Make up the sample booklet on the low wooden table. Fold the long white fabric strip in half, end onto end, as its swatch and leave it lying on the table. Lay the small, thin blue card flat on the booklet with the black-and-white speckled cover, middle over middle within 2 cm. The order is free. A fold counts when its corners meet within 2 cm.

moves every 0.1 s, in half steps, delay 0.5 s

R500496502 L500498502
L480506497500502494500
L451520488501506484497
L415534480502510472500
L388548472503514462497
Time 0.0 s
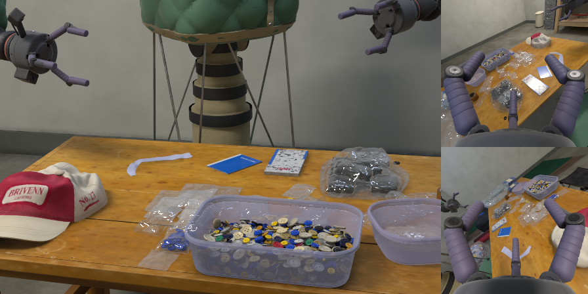C519 R431569588583507445445497416102e389478631 L575561620425507435435477572102e623474687

L372556466505516456500
L364562466506516452500
L366566466506518450500
R502496502 L366570468506518448497
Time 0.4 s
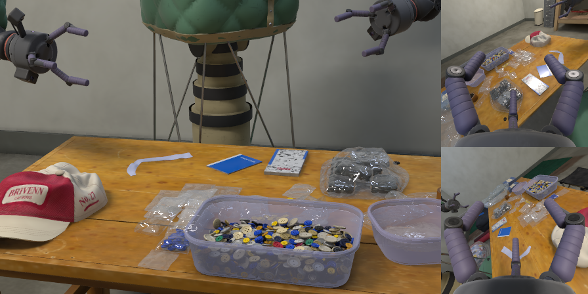C519 R431569588583507445445497416102e389478631 L572563619424510436435479573099e623474686

L370572468506518448500
L372574468506518446500
L380574469506518446500
L384576471506518446500
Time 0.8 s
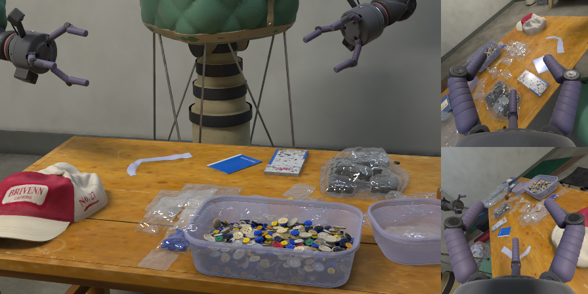C519 R431569588583507445445497416102e389478631 L553572614423528442438491578098e614472675

L392578474504518446500
L398580474504518448497
L408582475504518448500
L416584476506518448500
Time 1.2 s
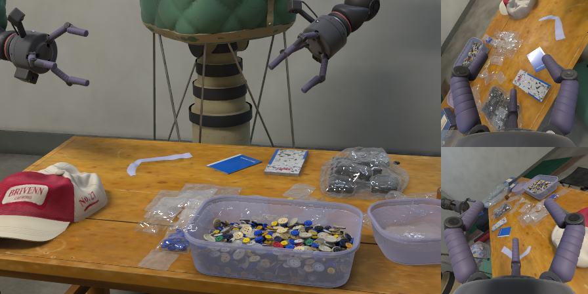C519 R431569588583507445445497416102e389478631 L533583608429550451445505584095e599471662

L427582479506518448500
L439578481506516452500
L457560489503512462500
L474536494
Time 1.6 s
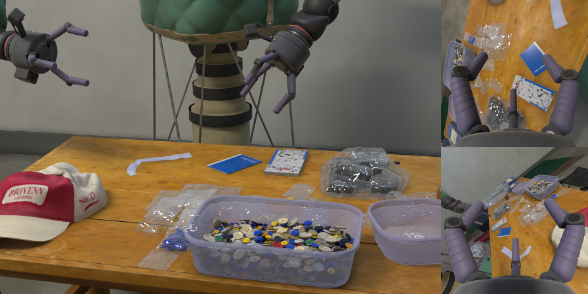C519 R431569588583507445445497416102e389478631 L516595603441569458457517589095e578471651

hold
hold
hold
hold
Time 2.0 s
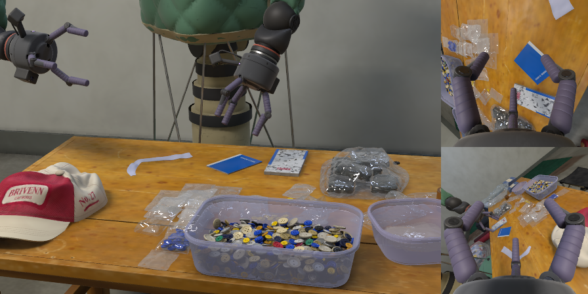C519 R431569588583507445445498416102e389478631 L505609600457583466471523593092e557477648

hold
hold
L500496502
L500494504
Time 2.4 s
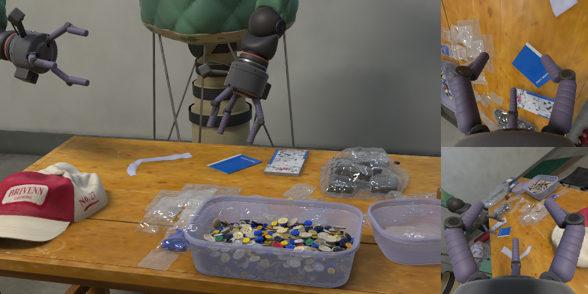C519 R431569588583507445445497416102e389478631 L503612599462587467475525593092e549480649

hold
hold
L500494502
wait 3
L502522504
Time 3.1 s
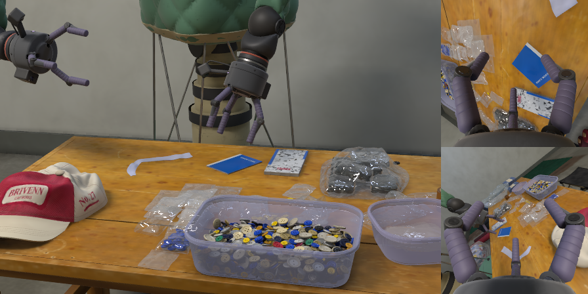C519 R431569588583507445445497416102e389478631 L503612600463587467475525593092e549480650

L504546506
L505566508
L506568506
L504558504
L502546504
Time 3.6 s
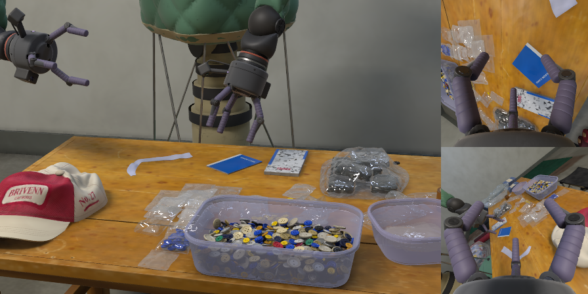C519 R431569588583507445445497416102e389478631 L503612600463586467475525593092e549480650

L502528504500500498500
hold
hold
L500500502500500500486
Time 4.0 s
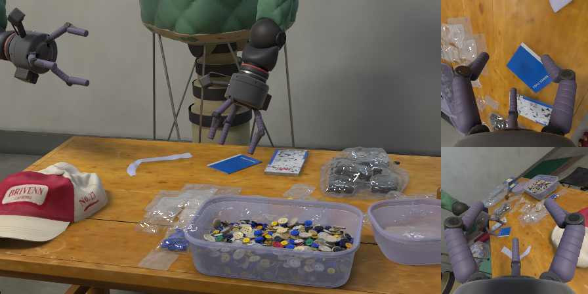C519 R431569588583507445445497416102e389478631 L503620600462587467475525594092e549488650

hold
hold
hold
hold
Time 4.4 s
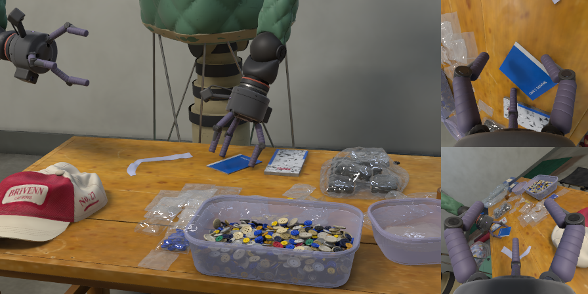C519 R431569588583507445445497416102e389478631 L504626600463587467475525594092e549494650

hold
hold
hold
hold
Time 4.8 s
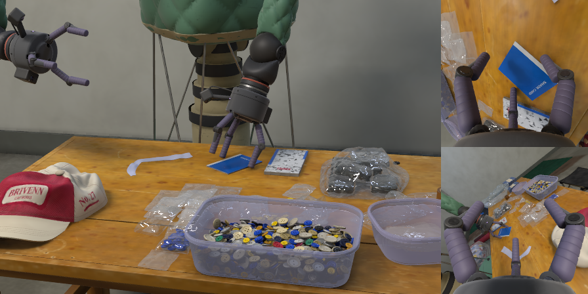C519 R431569588583507445445497416102e389478631 L504626601463587467475525594085e549494650

hold
Le495508514
hold
Le492510523
Le492510525
hold
Le492512521
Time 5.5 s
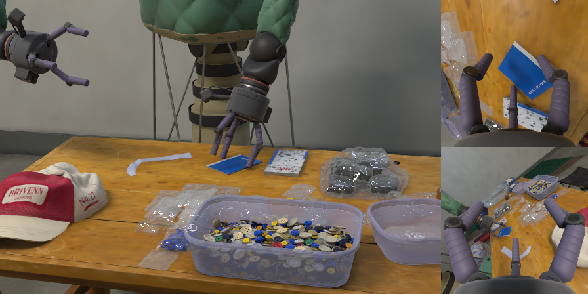C519 R431569588583507445445497416102e389478631 L504626600463587467475525594081e549494650

Le490516523
hold
Le490516523
hold
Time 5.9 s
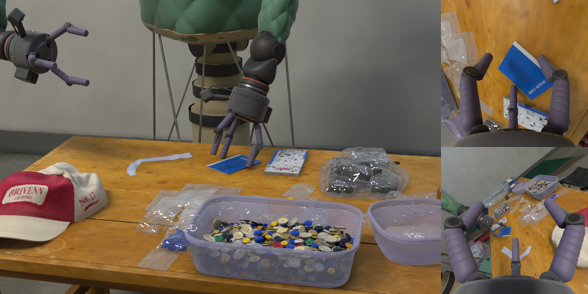C519 R431569588583507445445497416102e389478631 L504626600463587467475525594081e548494653

Le490516525
hold
L500498502e490514525
L500486502e493502519
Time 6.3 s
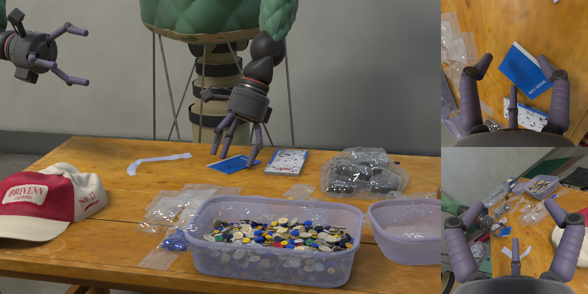C519 R431569588583507445445497416102e389478631 L504626600463587467475525594081e547496656

L502468502500498500500
L516448499500490500500
L534434499500482500500
L554438496500470500500
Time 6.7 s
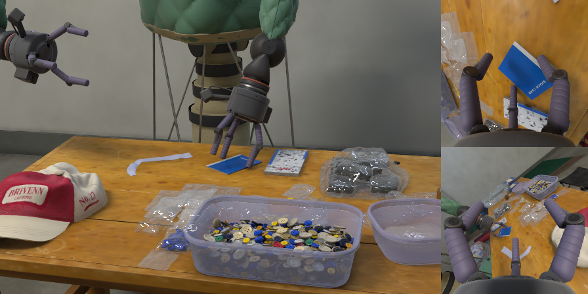C519 R431569588583507445445497416102e389478631 L504626600463587467475525594081e546497660

L571452495500462500500
L581470496500456500500
L587484494500452500500
L587494494500452500500
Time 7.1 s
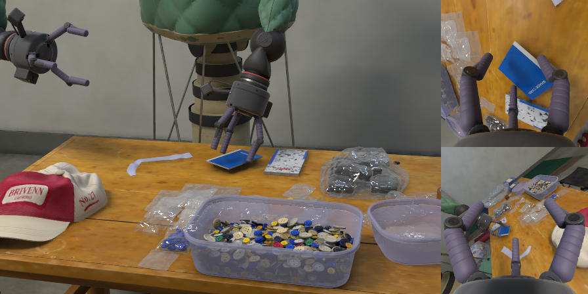C519 R431569588584507445445498416102e389478631 L505622600464587466473525593081e545495663

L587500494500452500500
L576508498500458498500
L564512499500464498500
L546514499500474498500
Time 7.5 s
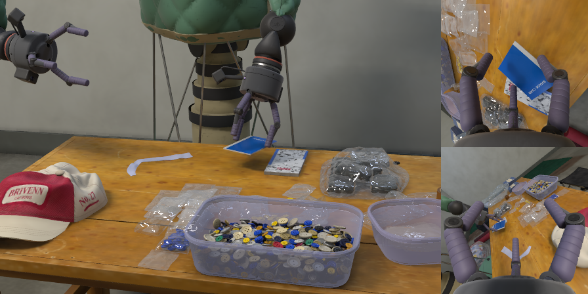C519 R431569588584507445445497416102e389478631 L515615599471587460456525586081e549489668

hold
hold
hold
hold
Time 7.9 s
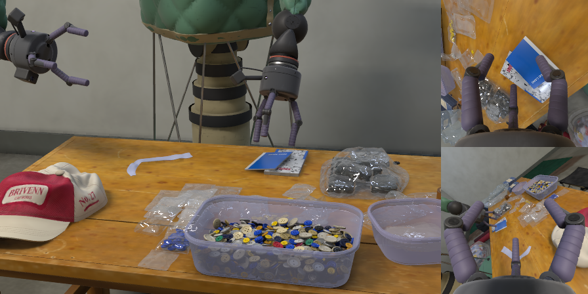C519 R431569588584507445445497416102e389478631 L527615598481587454436524573078e551490674

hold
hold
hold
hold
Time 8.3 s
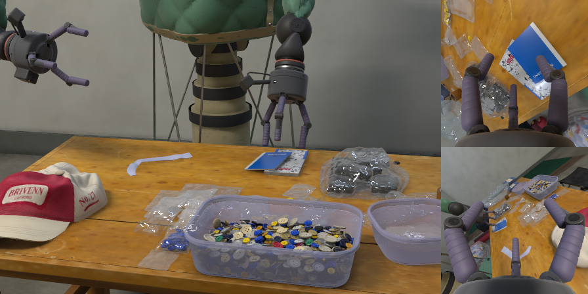C519 R431569588583507445445497416102e389478631 L532617598485587453430525567078e551492676

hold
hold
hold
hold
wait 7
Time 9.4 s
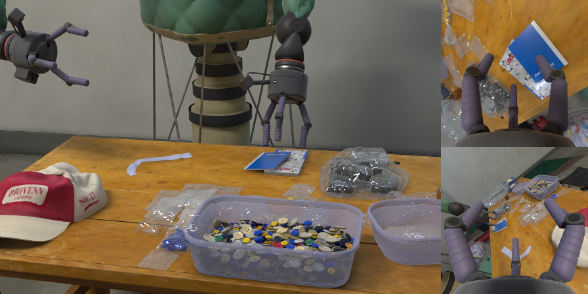C519 R431569588583507445445497416102e389478631 L532617598486587453430525567078e551492676

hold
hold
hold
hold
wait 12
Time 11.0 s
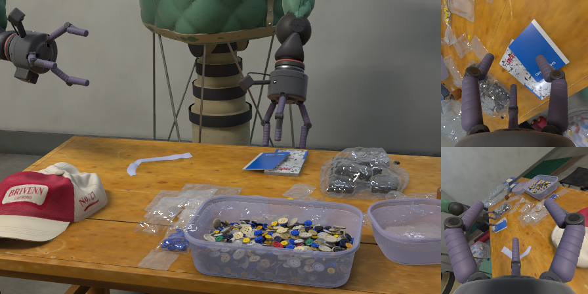C519 R431569588583507445445497416102e389478631 L532617598486587453430525567078e551492676

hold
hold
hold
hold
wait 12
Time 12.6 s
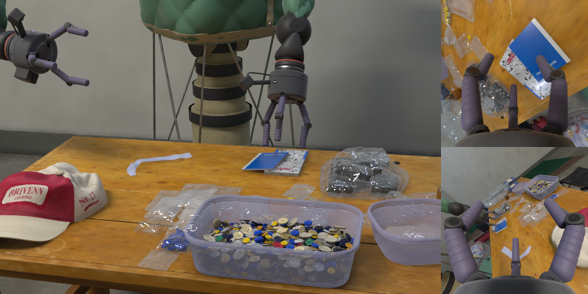C519 R431569588583507445445497416102e389478631 L532617598486587453430525567078e551492676

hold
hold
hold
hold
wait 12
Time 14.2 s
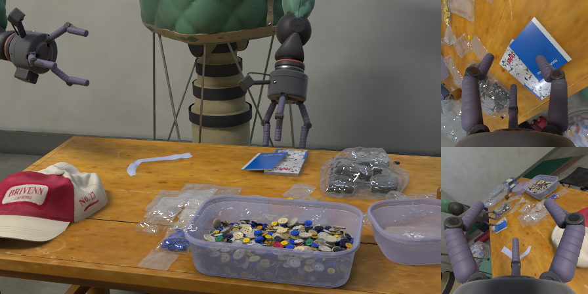C519 R431569588583507445445497416102e389478631 L532617598486587453430525567078e551492676

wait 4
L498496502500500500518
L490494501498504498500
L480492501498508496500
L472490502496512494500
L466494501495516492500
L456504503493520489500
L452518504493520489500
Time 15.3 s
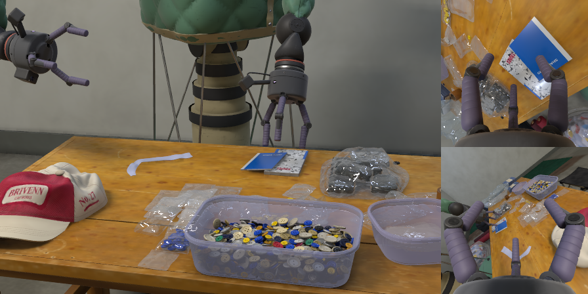C519 R431569588583507445445497416102e389478631 L532617598486587453430525567078e551492676

L460530505493516491500
L472538502494512494500
L486536503
L494530502
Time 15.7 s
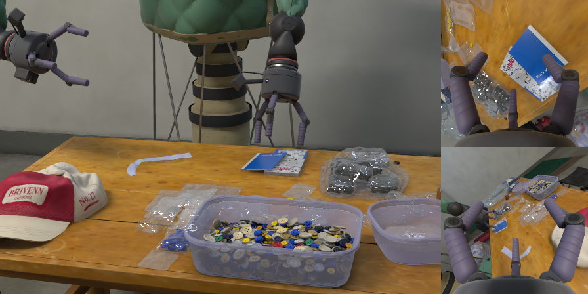C519 R431569588583507445445497416102e389478631 L528616598486587453436528571095e549492676

L498518502
hold
hold
L500498502498500500482
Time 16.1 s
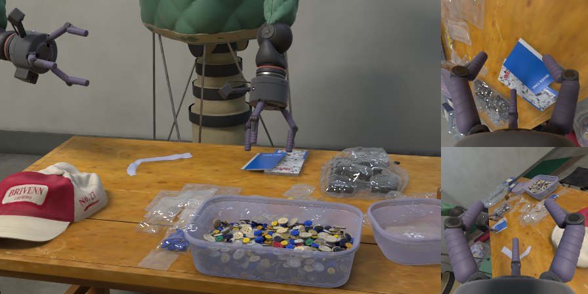C519 R431569588583507445445497416102e389478631 L522621598486587452443533576095e546495674

hold
hold
hold
hold
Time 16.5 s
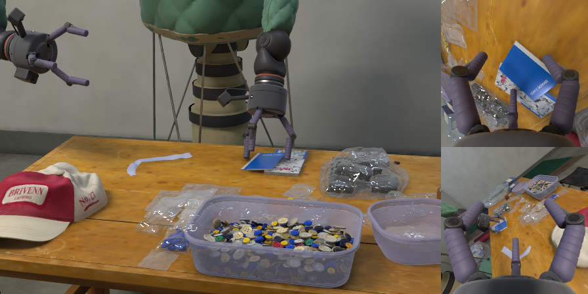C519 R431569588583507445445497416102e389478631 L521624598486586452444533576096e545499674

hold
hold
hold
L506490502500498502500
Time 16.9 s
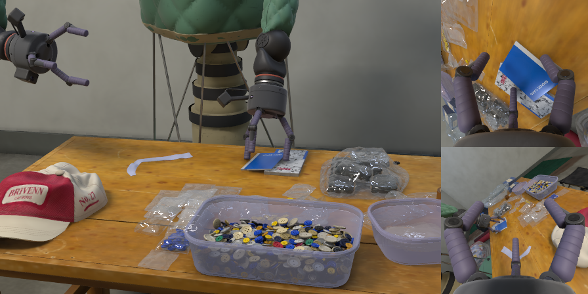C519 R431569588583507445445497416102e389478631 L521625598486586451444534576083e545499674

L512482501502494504500
L526478502502488506500e521478490
L538476499501484508500
L546482501503480508500
L538488501503484508500
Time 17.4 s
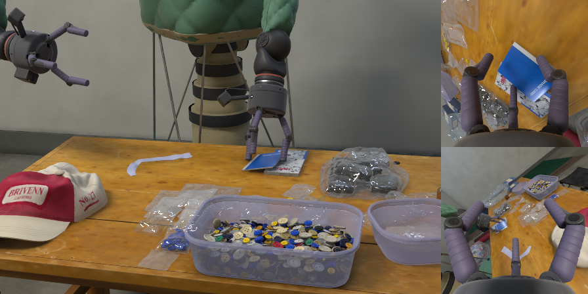C519 R431569588583507445445497416102e389478631 L521624598486586451444534576079e545499674

hold
hold
L504496502500498500500
hold
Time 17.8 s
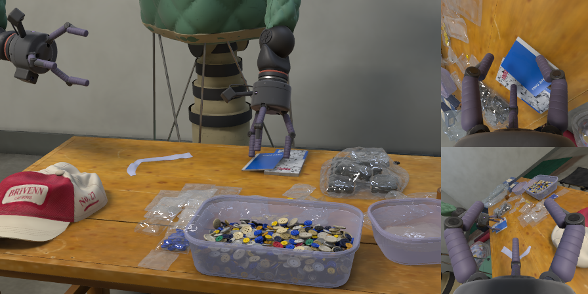C519 R431569588583507445445497416102e389478631 L524622598486586451440532573077e547496673

hold
hold
hold
hold
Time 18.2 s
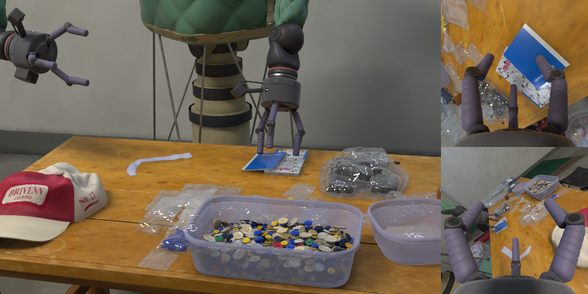C519 R431569588583507445445497416102e389478631 L528621598486586452434528570077e550495674

hold
hold
hold
hold
hold
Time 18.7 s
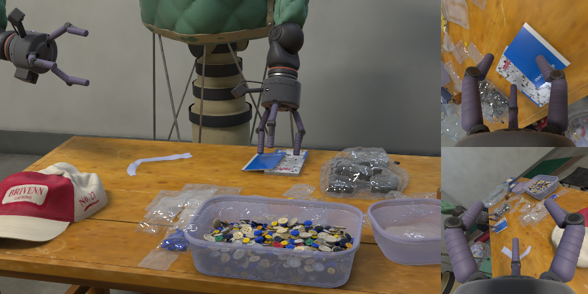C519 R431569588583507445445497416102e389478631 L529621598487586452434528569077e550495673

hold
hold
hold
hold
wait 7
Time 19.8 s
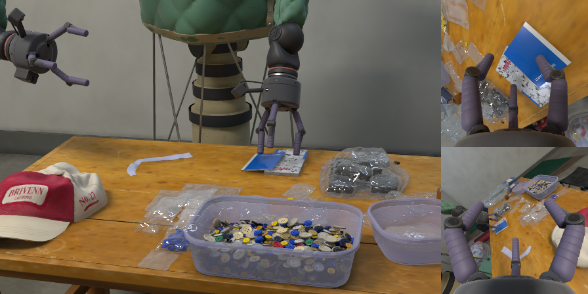C519 R431569588583507445445497416102e389478631 L529621598487586452434529569077e550495673

hold
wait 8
L482490493498500496518
L463486483497502492500e486474447
L446488476495502488500
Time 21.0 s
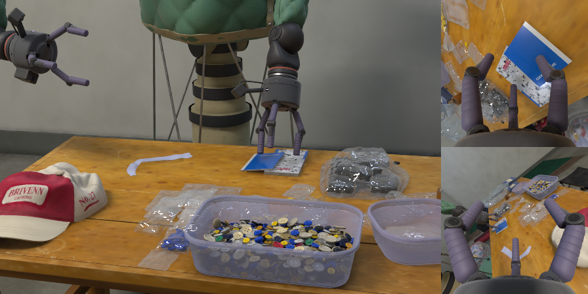C519 R431569588583507445445497416102e389478631 L529621598487586452434529569077e550495673

L442498474495502488500
L453514482497500490500
L471526488
L486526495498500496500
L496518498
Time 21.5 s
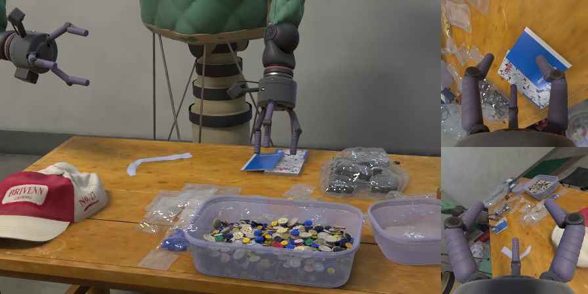C519 R431569588583507445445497416102e389478631 L526620596488586451435531569079e549493671

L506508500
L514502501
L524500500
L530498500
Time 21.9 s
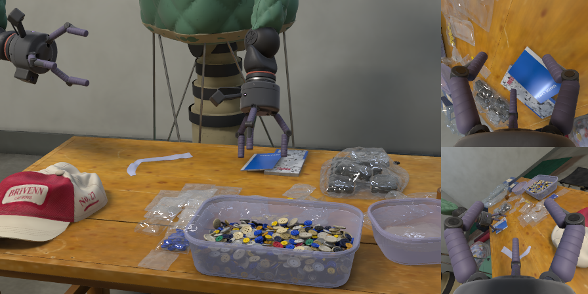C519 R431569588583507445445498416102e389478631 L519622593493586450437535569095e544493663

L534496499
L538494501
L540492499
L540490497
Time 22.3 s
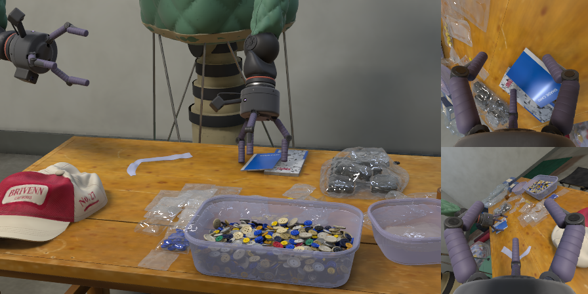C519 R431569588583507445445497416102e389478631 L520625593493586449437536569095e543496663

L536490497
L530492498
L524494500
L518496501
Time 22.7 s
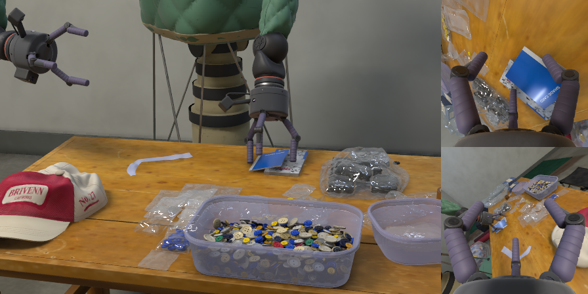C519 R431569588583507445445497416102e389478631 L524624593493586449437536569096e546497664

hold
hold
hold
hold
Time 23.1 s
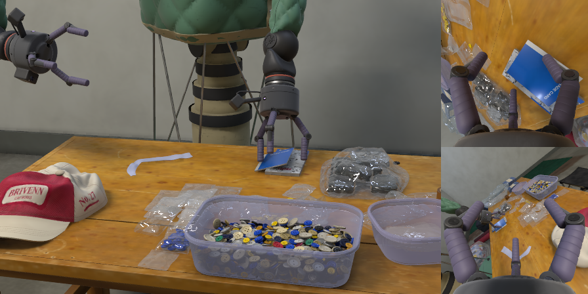C519 R431569588583507445445497416102e389478631 L530623592493586449437536569096e550496664

hold
hold
hold
hold
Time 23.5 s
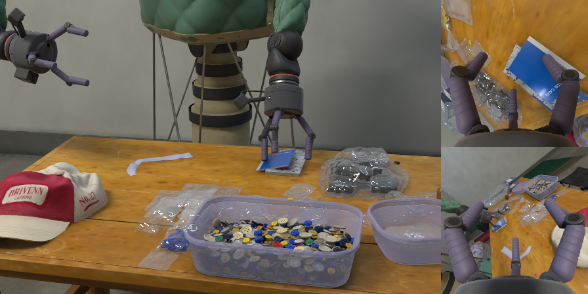C519 R431569588583507445445497416102e389478631 L531623592493586449437536569096e551496665

hold
hold
hold
hold
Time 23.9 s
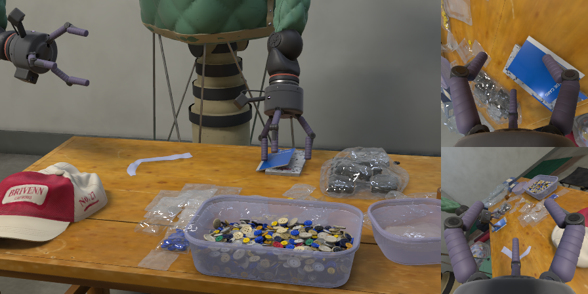C519 R431569588583507445445497416102e389478631 L531623592493586449437535569096e551495665

hold
hold
hold
hold
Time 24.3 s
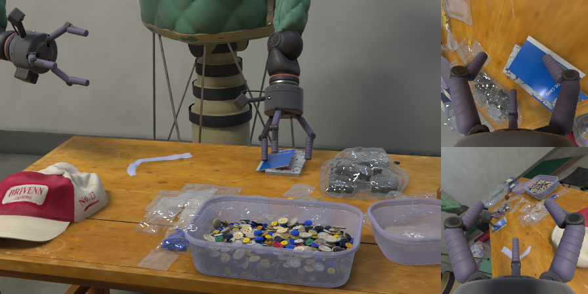C519 R431569588583507445445497416102e389478631 L532623592493586449437536569096e551496665

hold
hold
hold
hold
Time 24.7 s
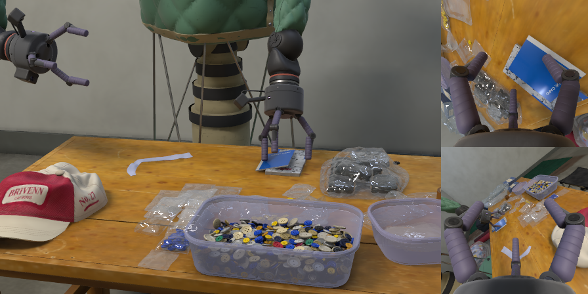C519 R431569588583507445445497416102e389478631 L532623592493586449437535569096e552495665

hold
hold
hold
hold
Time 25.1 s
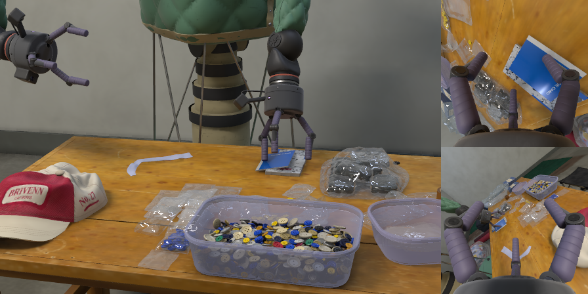C519 R431569588583507445445497416102e389478631 L532623592493586449437536569096e551496665

hold
hold
hold
hold
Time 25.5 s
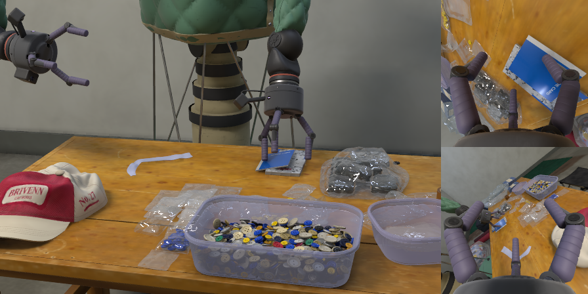C519 R431569588583507445445497416102e389478631 L532623592493586449437536569096e551496665

hold
hold
hold
hold
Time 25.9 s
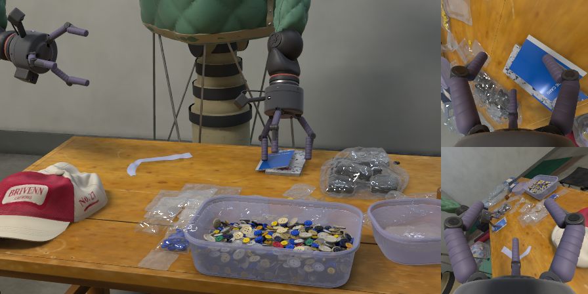C519 R431569588583507445445497416102e389478631 L532623592493586449437536569096e552496665

hold
hold
hold
hold
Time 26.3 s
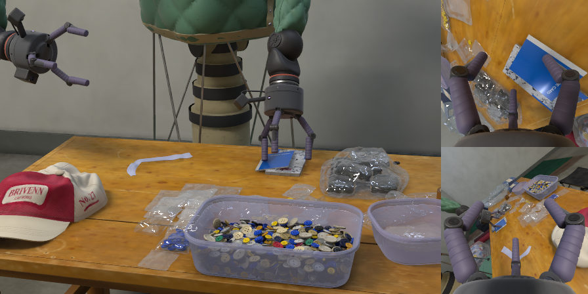C519 R431569588583507445445497416102e389478631 L531623592493586450437535569096e551496665

hold
hold
hold
hold
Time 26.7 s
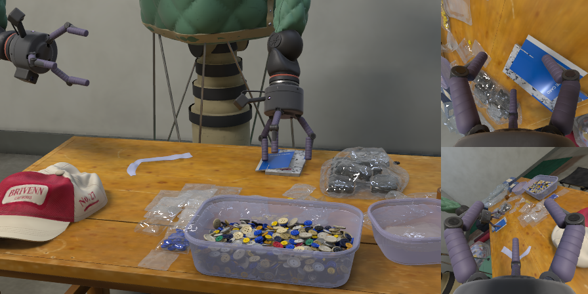C519 R431569588583507445445497416102e389478631 L532623592493586449437536569096e551496665

hold
hold
hold
hold
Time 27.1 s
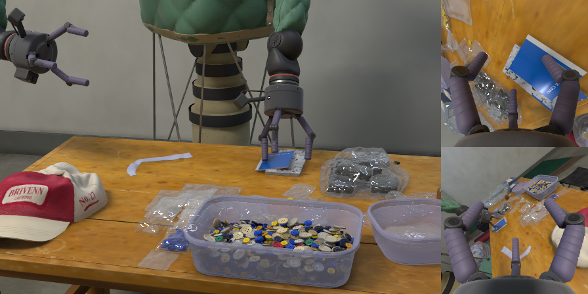C519 R431569588583507445445497416102e389478631 L531623592493586449437536569096e551496665

hold
hold
hold
hold
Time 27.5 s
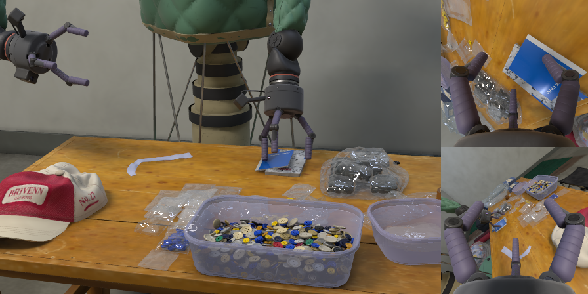C519 R431569588583507445445497416102e389478631 L532623592493586449437536569096e552495665

hold
hold
hold
hold
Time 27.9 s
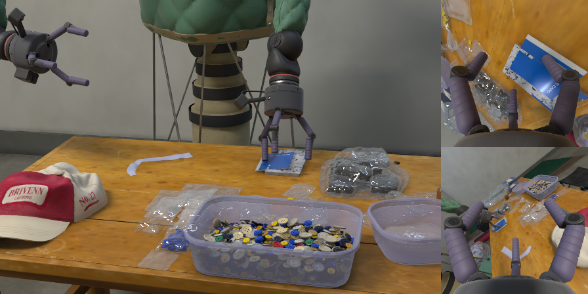C519 R431569588583507445445497416102e389478631 L532623592493586449437536569096e551496665

hold
hold
hold
hold
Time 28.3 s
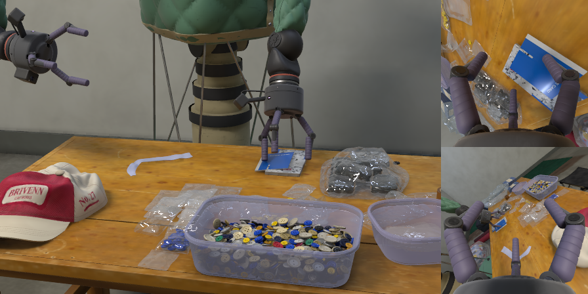C519 R431569588583507445445497416102e389478631 L532623592493586450437535569096e551496665

L500490500
L500480500
L490476501
L478476502
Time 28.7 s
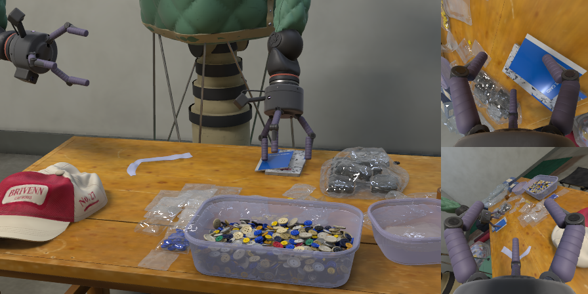C519 R431569588583507445445497416102e389478631 L532623592493586450437535569096e552495665

L466482503
L460490505
L470494504
hold
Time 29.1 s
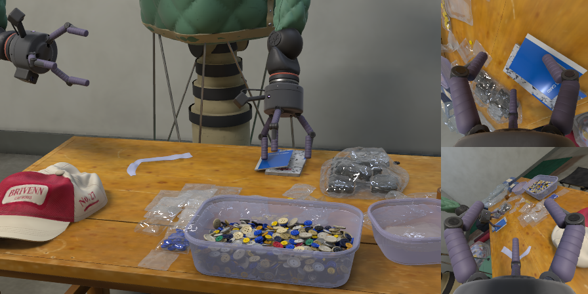C519 R431569588583507445445497416102e389478631 L531622592493586449437536569095e552495665

hold
hold
hold
L496502502
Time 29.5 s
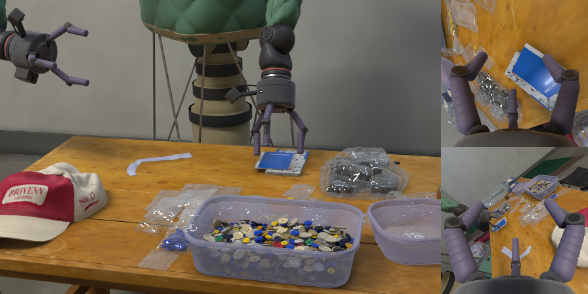C519 R431569588583507445445497416102e389478631 L527620592493586449437536569095e549492664

L492508503
L490516503
L494522502
L502518500
L510514501
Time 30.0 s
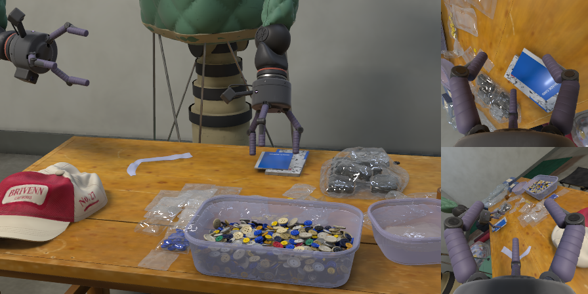C519 R431569588583507445445497416102e389478631 L525620592493586449437536569095e548492663

L520504499
L528502500
L532498500
L534498499
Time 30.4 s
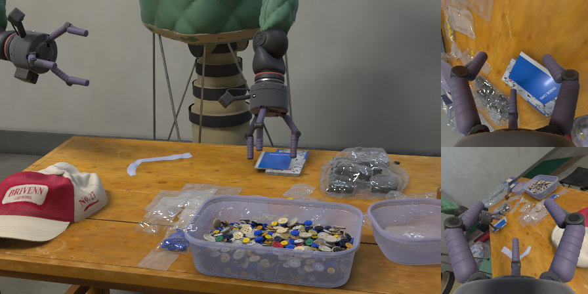C519 R431569588583507445445497416102e389478631 L524623593493586449437536569095e547494663

L528496500
L522498500
L514496501
hold
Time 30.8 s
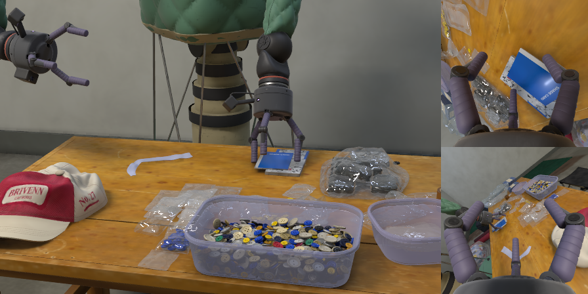C519 R431569588583507445445497416102e389478631 L527624592493586449437536569095e548496664

hold
hold
hold
R525510518497498514489 L496494504
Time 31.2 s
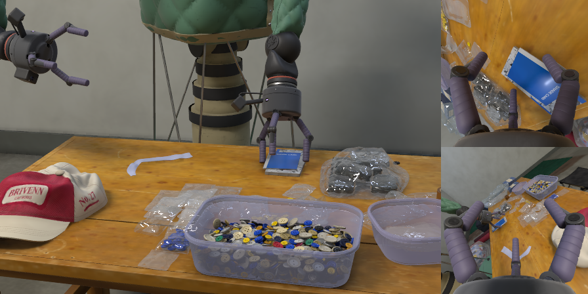C519 R431569588583507445445497416102e389478631 L531624592493586449437536569095e551497665

R548524534494494530479 L494486506
R571536549493492542500 L495464508
R576540554490490549469 L503438508
R578544556490490551500 L519412515
R578544554490488551468 L534398527500498500500
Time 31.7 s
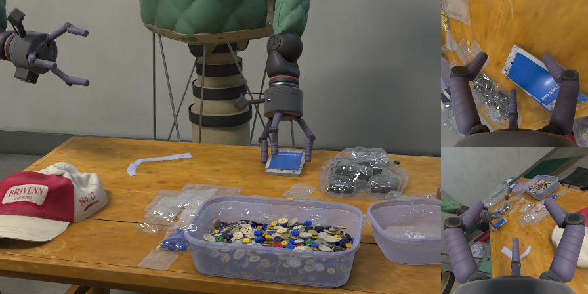C519 R431569588583507445445497416102e389478631 L531624592493586449437536569095e551497665

R576546554492488552500 L553394540e549394522
R574546552492490552491 L568398551500496500500e565386521
R571548549492490554500 L584408560500494500500e579392516
R569550549492490554491 L591418567e587402517
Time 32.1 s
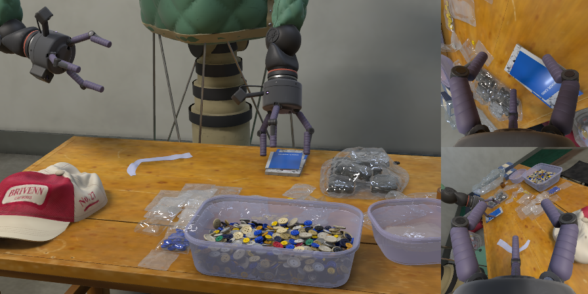C519 R441575594582522448450483415087e390474630 L531619593493586449437536569095e551493665

R567550547492488554500 L593430569502494500500e584414526
R565552545492488552493 L587442567502494500500e576430532
R561552543492488552500 L565460549e554456524
R559552541492490552494 L540478531
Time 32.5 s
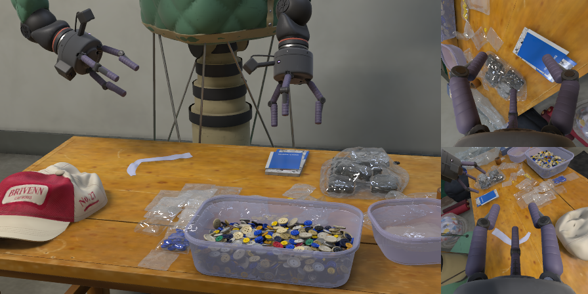C519 R452582601576541450461467414054e393471628 L539604598494586449436536568095e558477668

R555554538490490551500 L517490515500498500500
R553554536490490553495
R548558532490490553500
R544558529492490554500 L502498502
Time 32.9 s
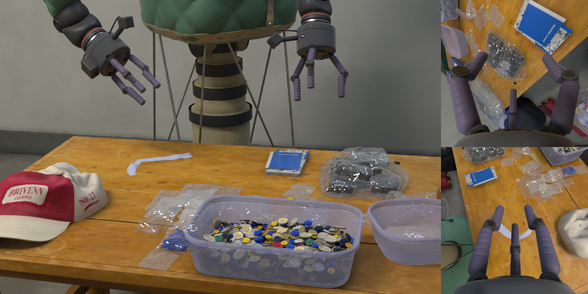C519 R462590608565558452477455414041e399471626 L552594608495586449434536566095e570463672

R540560527492490554500
R536558523492490552497
R527550518493492544500
R519538513495494534500
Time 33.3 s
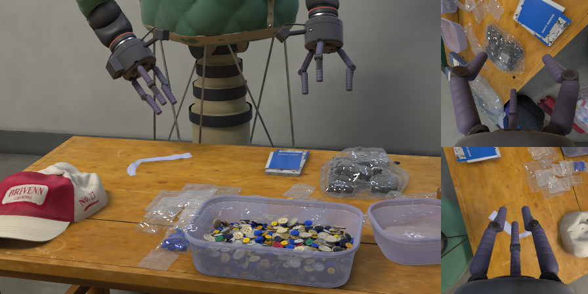C519 R471599613551571451494447416031e408475623 L555592610496586449434536565095e574460674

R511528509496496526500
R510526505496496522500e561510521
R508524505497496520500e566494551
R508516505497496516500e565480571
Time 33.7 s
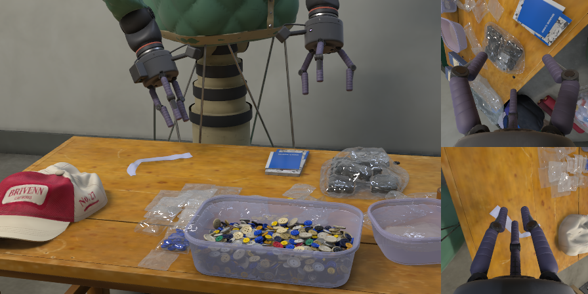C519 R477608616533580450513444418028e422483619 L556592610496586449433536565095e574460674

Re550482556
R504500504500500506500
hold
hold
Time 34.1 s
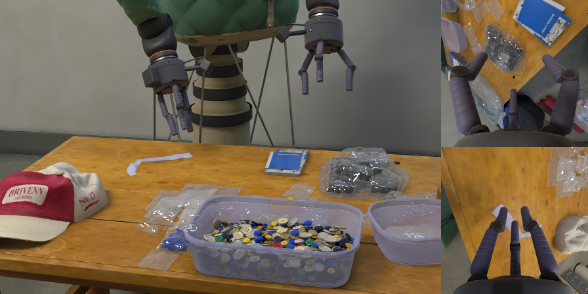C519 R479614617523583449523445420028e431488618 L555592610496586449433536565095e574460674

hold
hold
R498516502
R496534502
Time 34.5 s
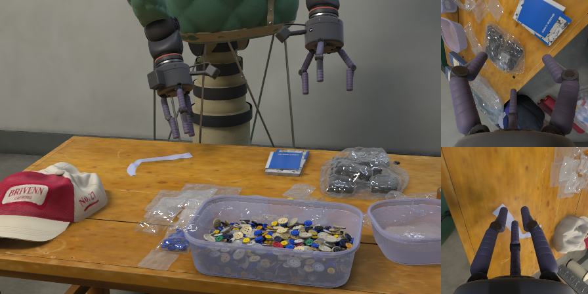C519 R480616618518584449527445421028e439485627 L556592610496586449433536565095e574460673

R496546502
R498546502
R500538500
R500532500
R500520502
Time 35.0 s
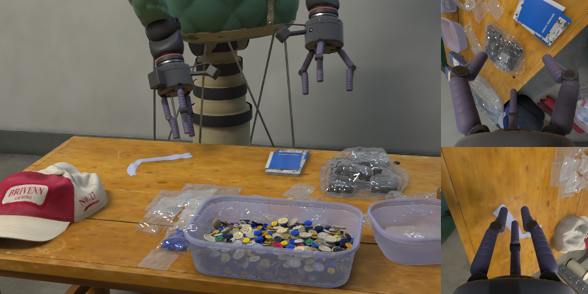C519 R480616618518584449528446421028e440485627 L556592610496586449433536565095e574460673

hold
hold
hold
hold
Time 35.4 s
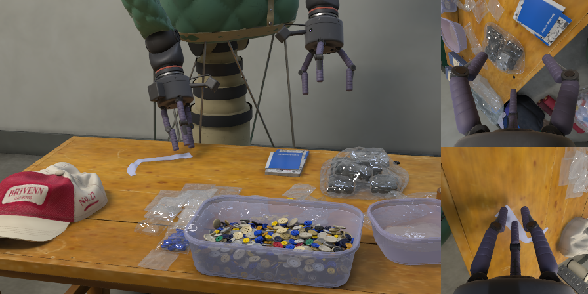C519 R479623618518584449527446421028e440492628 L556592610496586449433536565095e574460673

R500500502500500500495
R500500502500500500489
R500502504
R500502504500500500484
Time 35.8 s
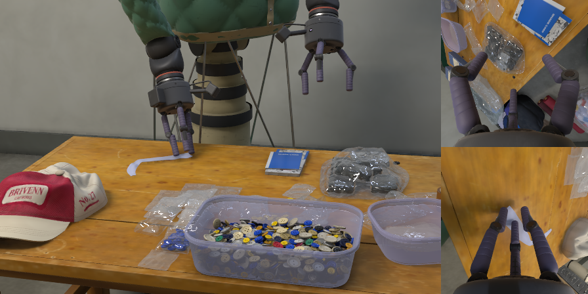C519 R479626618518584449527446421028e440495629 L556592610496586449433536565095e574460673

R500502504
R500500504498500500496
R500502506
R500502504
R500502504500500500500
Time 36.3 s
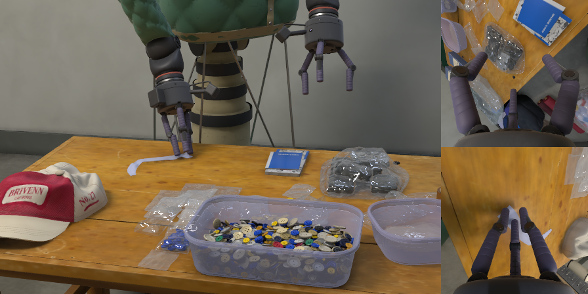C519 R479626618518584449528446421015e440495629 L556592610496586449433536565095e574460673

hold
hold
R500500504502500500495
hold
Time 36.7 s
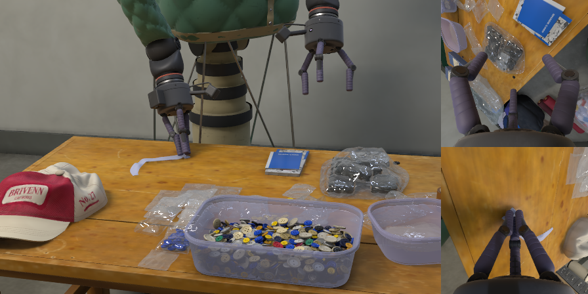C519 R479627618518584448528445421006e440496630 L556592610496586449433536565095e574460673

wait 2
R500500502
hold
R498494502500500496500
R496480500503498492500
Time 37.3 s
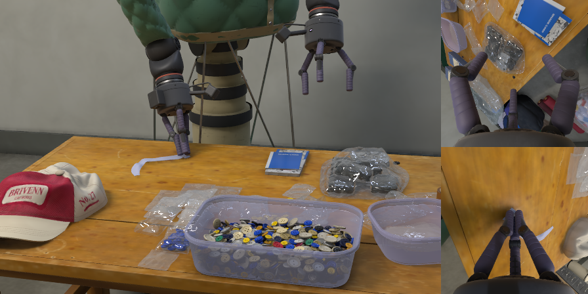C519 R479627618518584448528445421004e439496630 L556592610496586449433536565095e574460673

R490466493505496484500
R485456485510490477500
R483458483510490477500
R487470489
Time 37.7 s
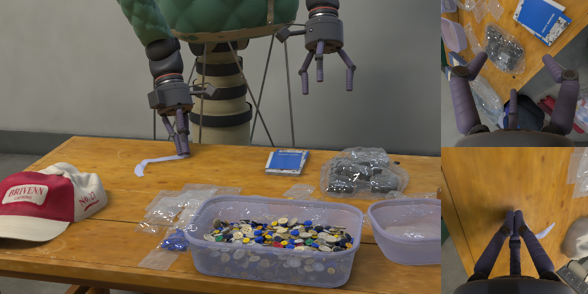C519 R479627618518584448528445421004e439496630 L556592610496586449433536565095e574460673

R492484495503494490500
hold
hold
R500496502
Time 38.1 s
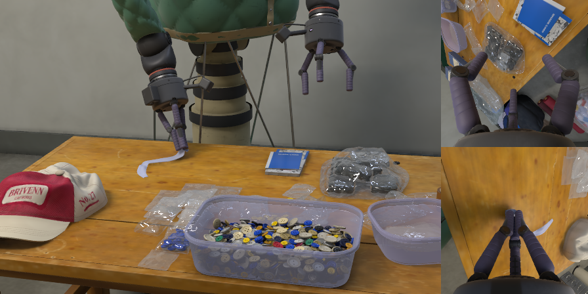C519 R478623617526583451525446420004e435492629 L556592610496586449433536565095e574460673

R500496502500500500500
hold
R500496500
R491488487505492492500
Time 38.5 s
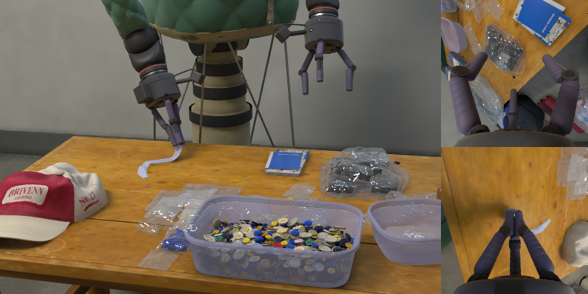C519 R476620616532583454525446420004e430488628 L556592610496586449433536565095e574460673

R480478474507482482500
R467472459512472475500
R459474455514466473500
R457482453516460475500
R455490453516458479500
R453496452515458481500
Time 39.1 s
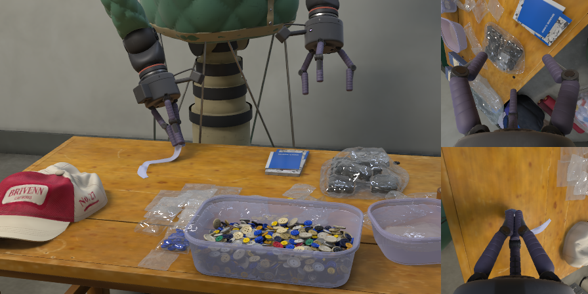C519 R476620616533583455525446420004e430488628 L556592610496586449433536565095e574460673

R452498450517462483500
R447508458515470485500
R444518466513480489500
R447530482511488493500
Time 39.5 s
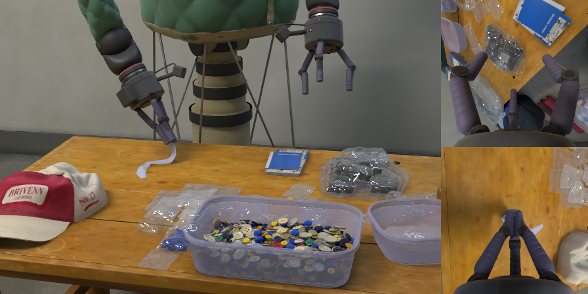C519 R471617609550580466530447421004e421483623 L556592610496586449433536565095e574460673

R453534490506494494500
R466526497
R480516501
hold
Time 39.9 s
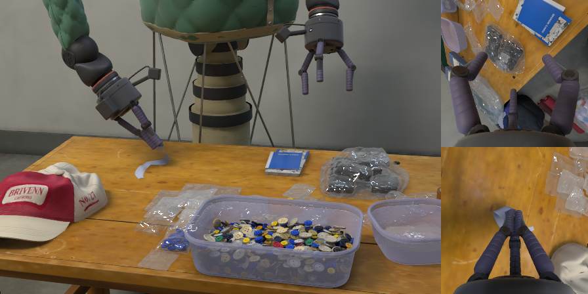C519 R464617601563576483541450424003e414484615 L556592610496586449433536565095e574460673

hold
hold
hold
hold
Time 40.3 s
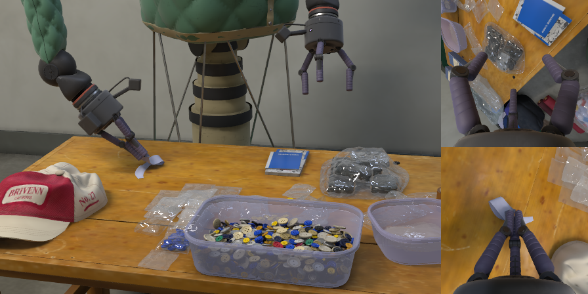C519 R457622599567574490542451424003e411490615 L556592610496586449433536565095e574460673

hold
R500494502
R500492502
hold
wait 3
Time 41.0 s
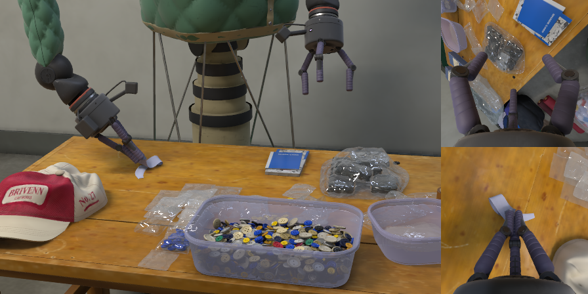C519 R456623599567574490543451424003e410491615 L556592610496586449433536565095e574460673

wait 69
R504496494500492500500
R507496488500484500500
R511496483500478500500
R511498481500476500500
R507498486500482500500
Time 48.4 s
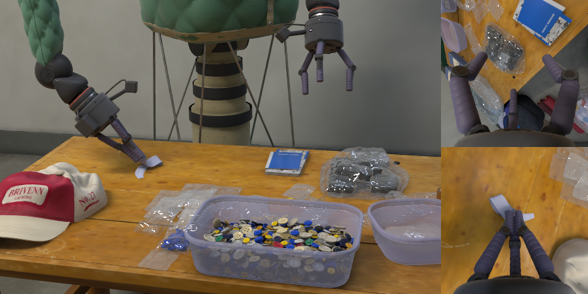C519 R456622599567574490543451424003e410490615 L556592610496586449433536565095e574460673

hold
R502496498
hold
hold
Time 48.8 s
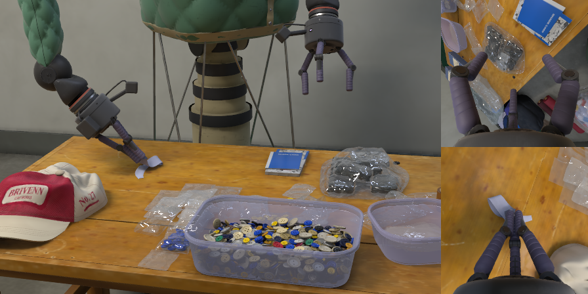C519 R457622597567574495548451427003e411490614 L556592610496586449433536565095e574460673

hold
hold
hold
hold
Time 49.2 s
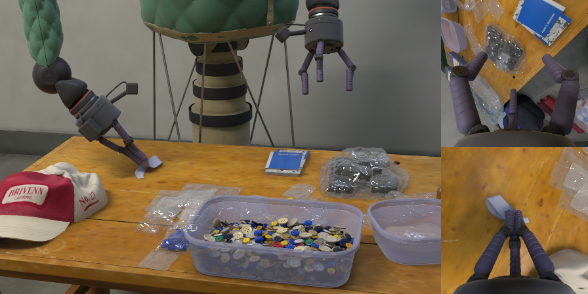C519 R457622595567574499552452430003e413491612 L556592610496586449433536565095e574460673

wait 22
R500496500500500500517
hold
hold
hold
hold
hold
R496490502
R486480501
R474468500
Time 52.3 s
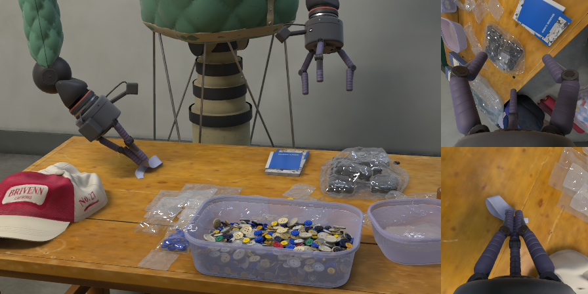C519 R457622595567574500552452430008e413491612 L556592610496586449433536565095e574460673

R464458497
R458454497
R454450495
R458456497
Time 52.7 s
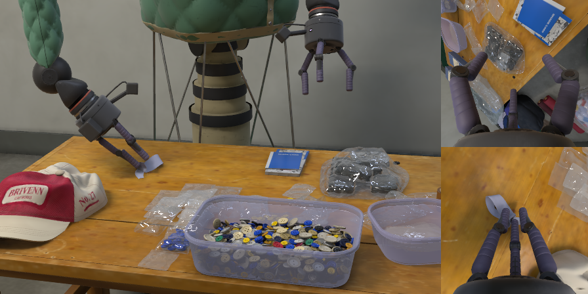C519 R457622595567574500553452430020e413491612 L556592610496586449433536565095e574460673

R470468498
hold
hold
hold
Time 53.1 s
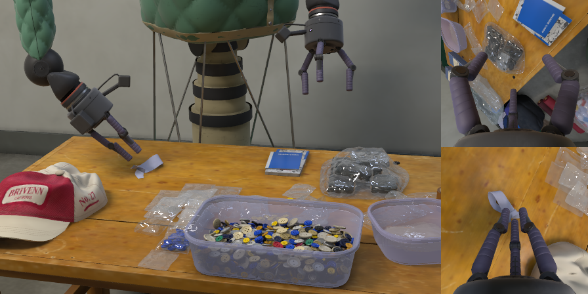C519 R453617595567574499552452430020e411486612 L556592610496586449433536565095e574460673

hold
R514500505487500511489
R527504508476500522500
R539508515468500530500
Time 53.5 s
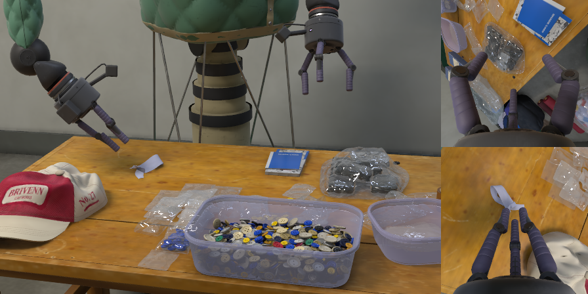C519 R447612594567574499552452430020e408481613 L556592610496586449433536565095e574460673

R541510519465502534500
R539514521465502534500
R537516521465502534500
R537522521465500534500
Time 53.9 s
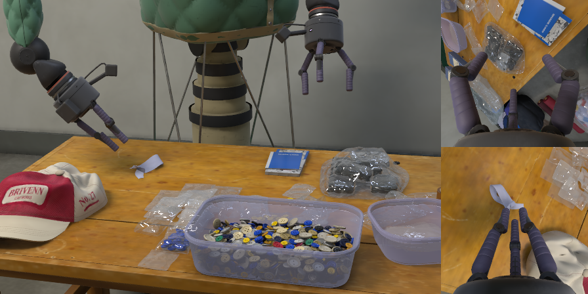C519 R448612594566575497553451431020e408481613 L556592610496586449433536565095e574460673

R537528521465502534500
R535534519468502532500
R525536516
R513536509
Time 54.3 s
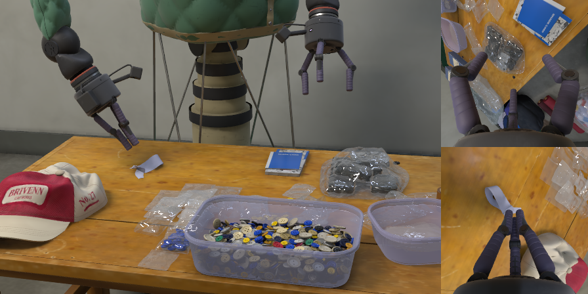C519 R454614596553583482561449440008e412477615 L556592610496586449433536565095e574460673

R504536504e512540507
R502532504498500502500
R500526502
R500516502
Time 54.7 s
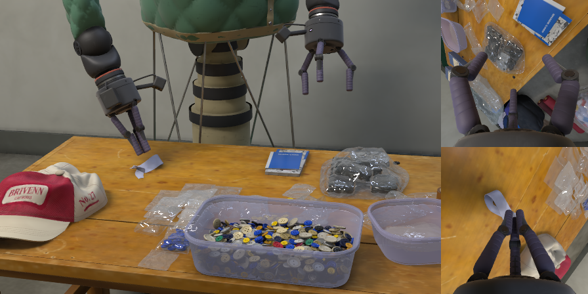C519 R459618598540586469568449447008e423479623 L556592610496586449433536565095e574460673

hold
hold
hold
hold
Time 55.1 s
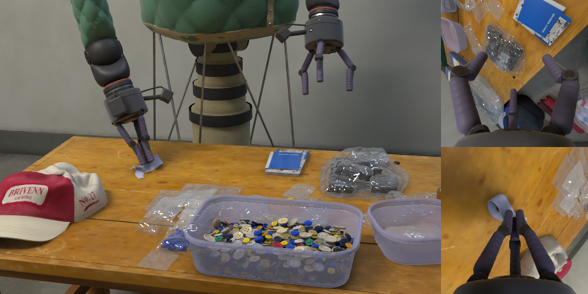C519 R461625599535587465571450450008e427485627 L556592610496586449433536565095e574460673

R500496498502500500508
R498494494504500498516
R497494490504500496500
R497494490504500496523
R497492490
R499492490502500498500
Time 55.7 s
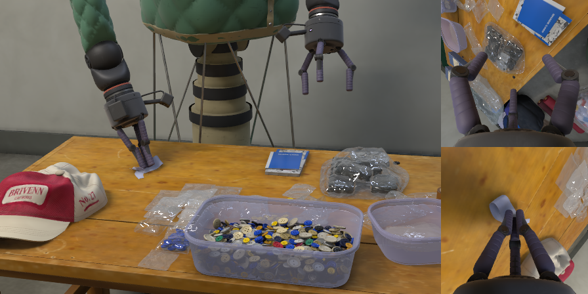C519 R460627599535587464571450450008e427487627 L556592610496586449433536565095e574460674

R497492488502500498500
R499494488502500498518
R499496492
hold
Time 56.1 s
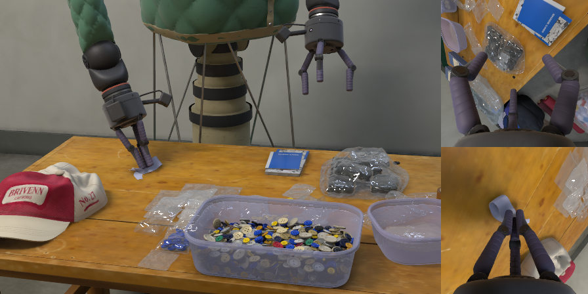C519 R460626598536587466570451449008e427487625 L556592610496586449433536565095e574460674

hold
hold
hold
R500478502
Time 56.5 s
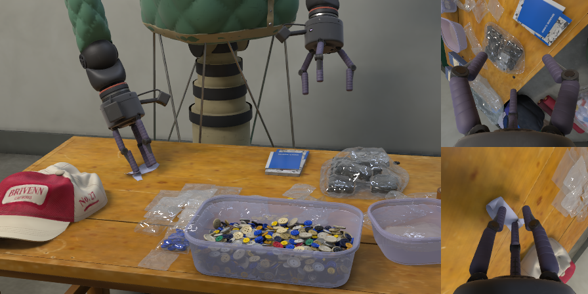C519 R459625596537587467570450448038e426486623 L556592610496586449433536565095e574460674

R498460502500500500503
R494436504
R485422507500500498507
R473418512502500498500
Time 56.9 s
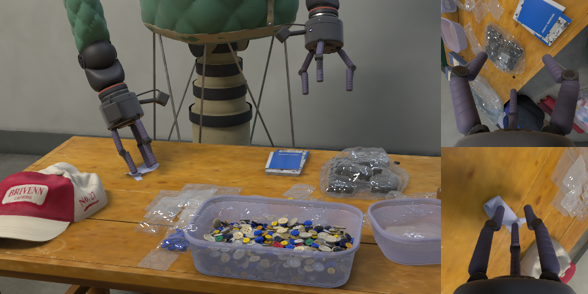C519 R459625595538587468570451448039e426486623 L556592610496586449433536565095e574460674

R463422515504500496500
R467442512
R477466508
hold
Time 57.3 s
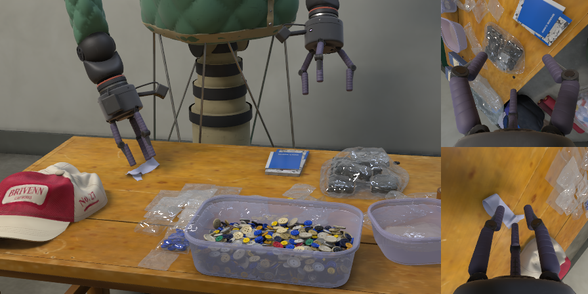C519 R459620595538587468570451448040e425482623 L556592610496586449433536565095e574460674

hold
hold
hold
hold
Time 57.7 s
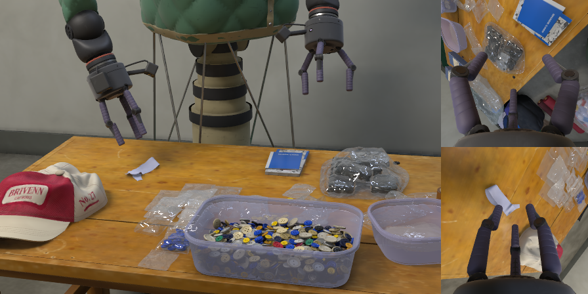C519 R454609597539587469569451447046e421471624 L556592610496586449433536565095e574460674

R496472506500500500517
R489446511500500500539
R481418515
R479404518500500500540
R479402518500500500540e483406515
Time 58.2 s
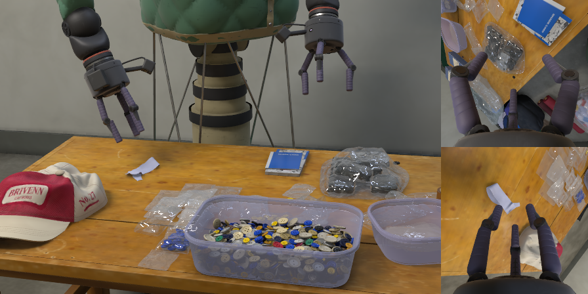C519 R453609597539587470569450447046e420469624 L556592610496586449433536565095e574460674

R481408519500500500538
R487434513
R493460510
hold
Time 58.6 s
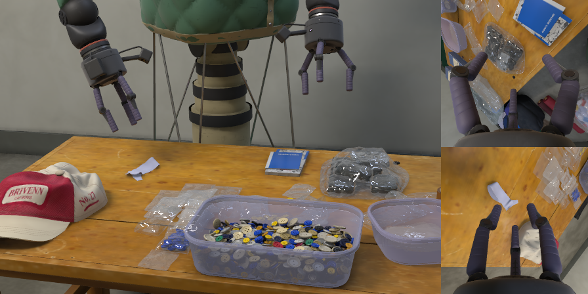C519 R452601599539587470569451447057e419463625 L556592610496586449433536565095e574460674

R498492502
hold
hold
hold
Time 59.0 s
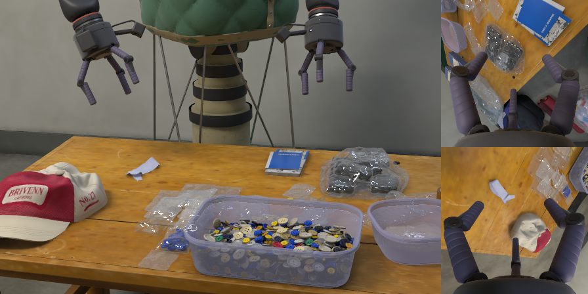C519 R449589601538587469569451447102e417450628 L556592610496586449433536565095e574460674

hold
hold
hold
hold
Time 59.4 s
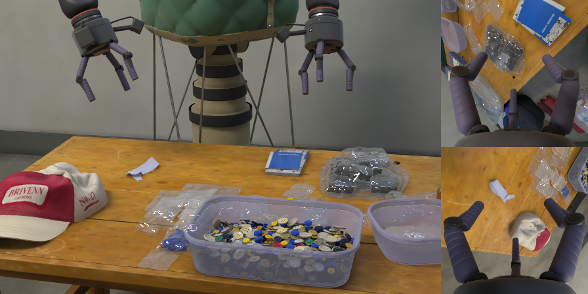C519 R448588601539587470569451447102e417448628 L556592610496586449433536565095e574460674

hold
hold
hold
hold
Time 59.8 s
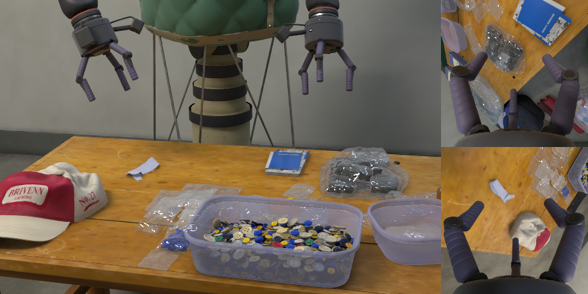C519 R448588601539587470569451447102e417448628 L556592610496586449433536565095e574460674

hold
hold
hold
hold
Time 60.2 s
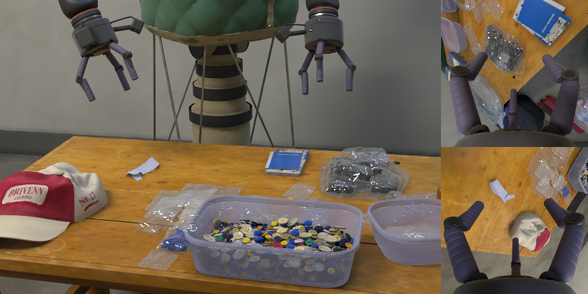C519 R448588601539587470569451447102e417448628 L556592610496586449433536565095e574460674

done
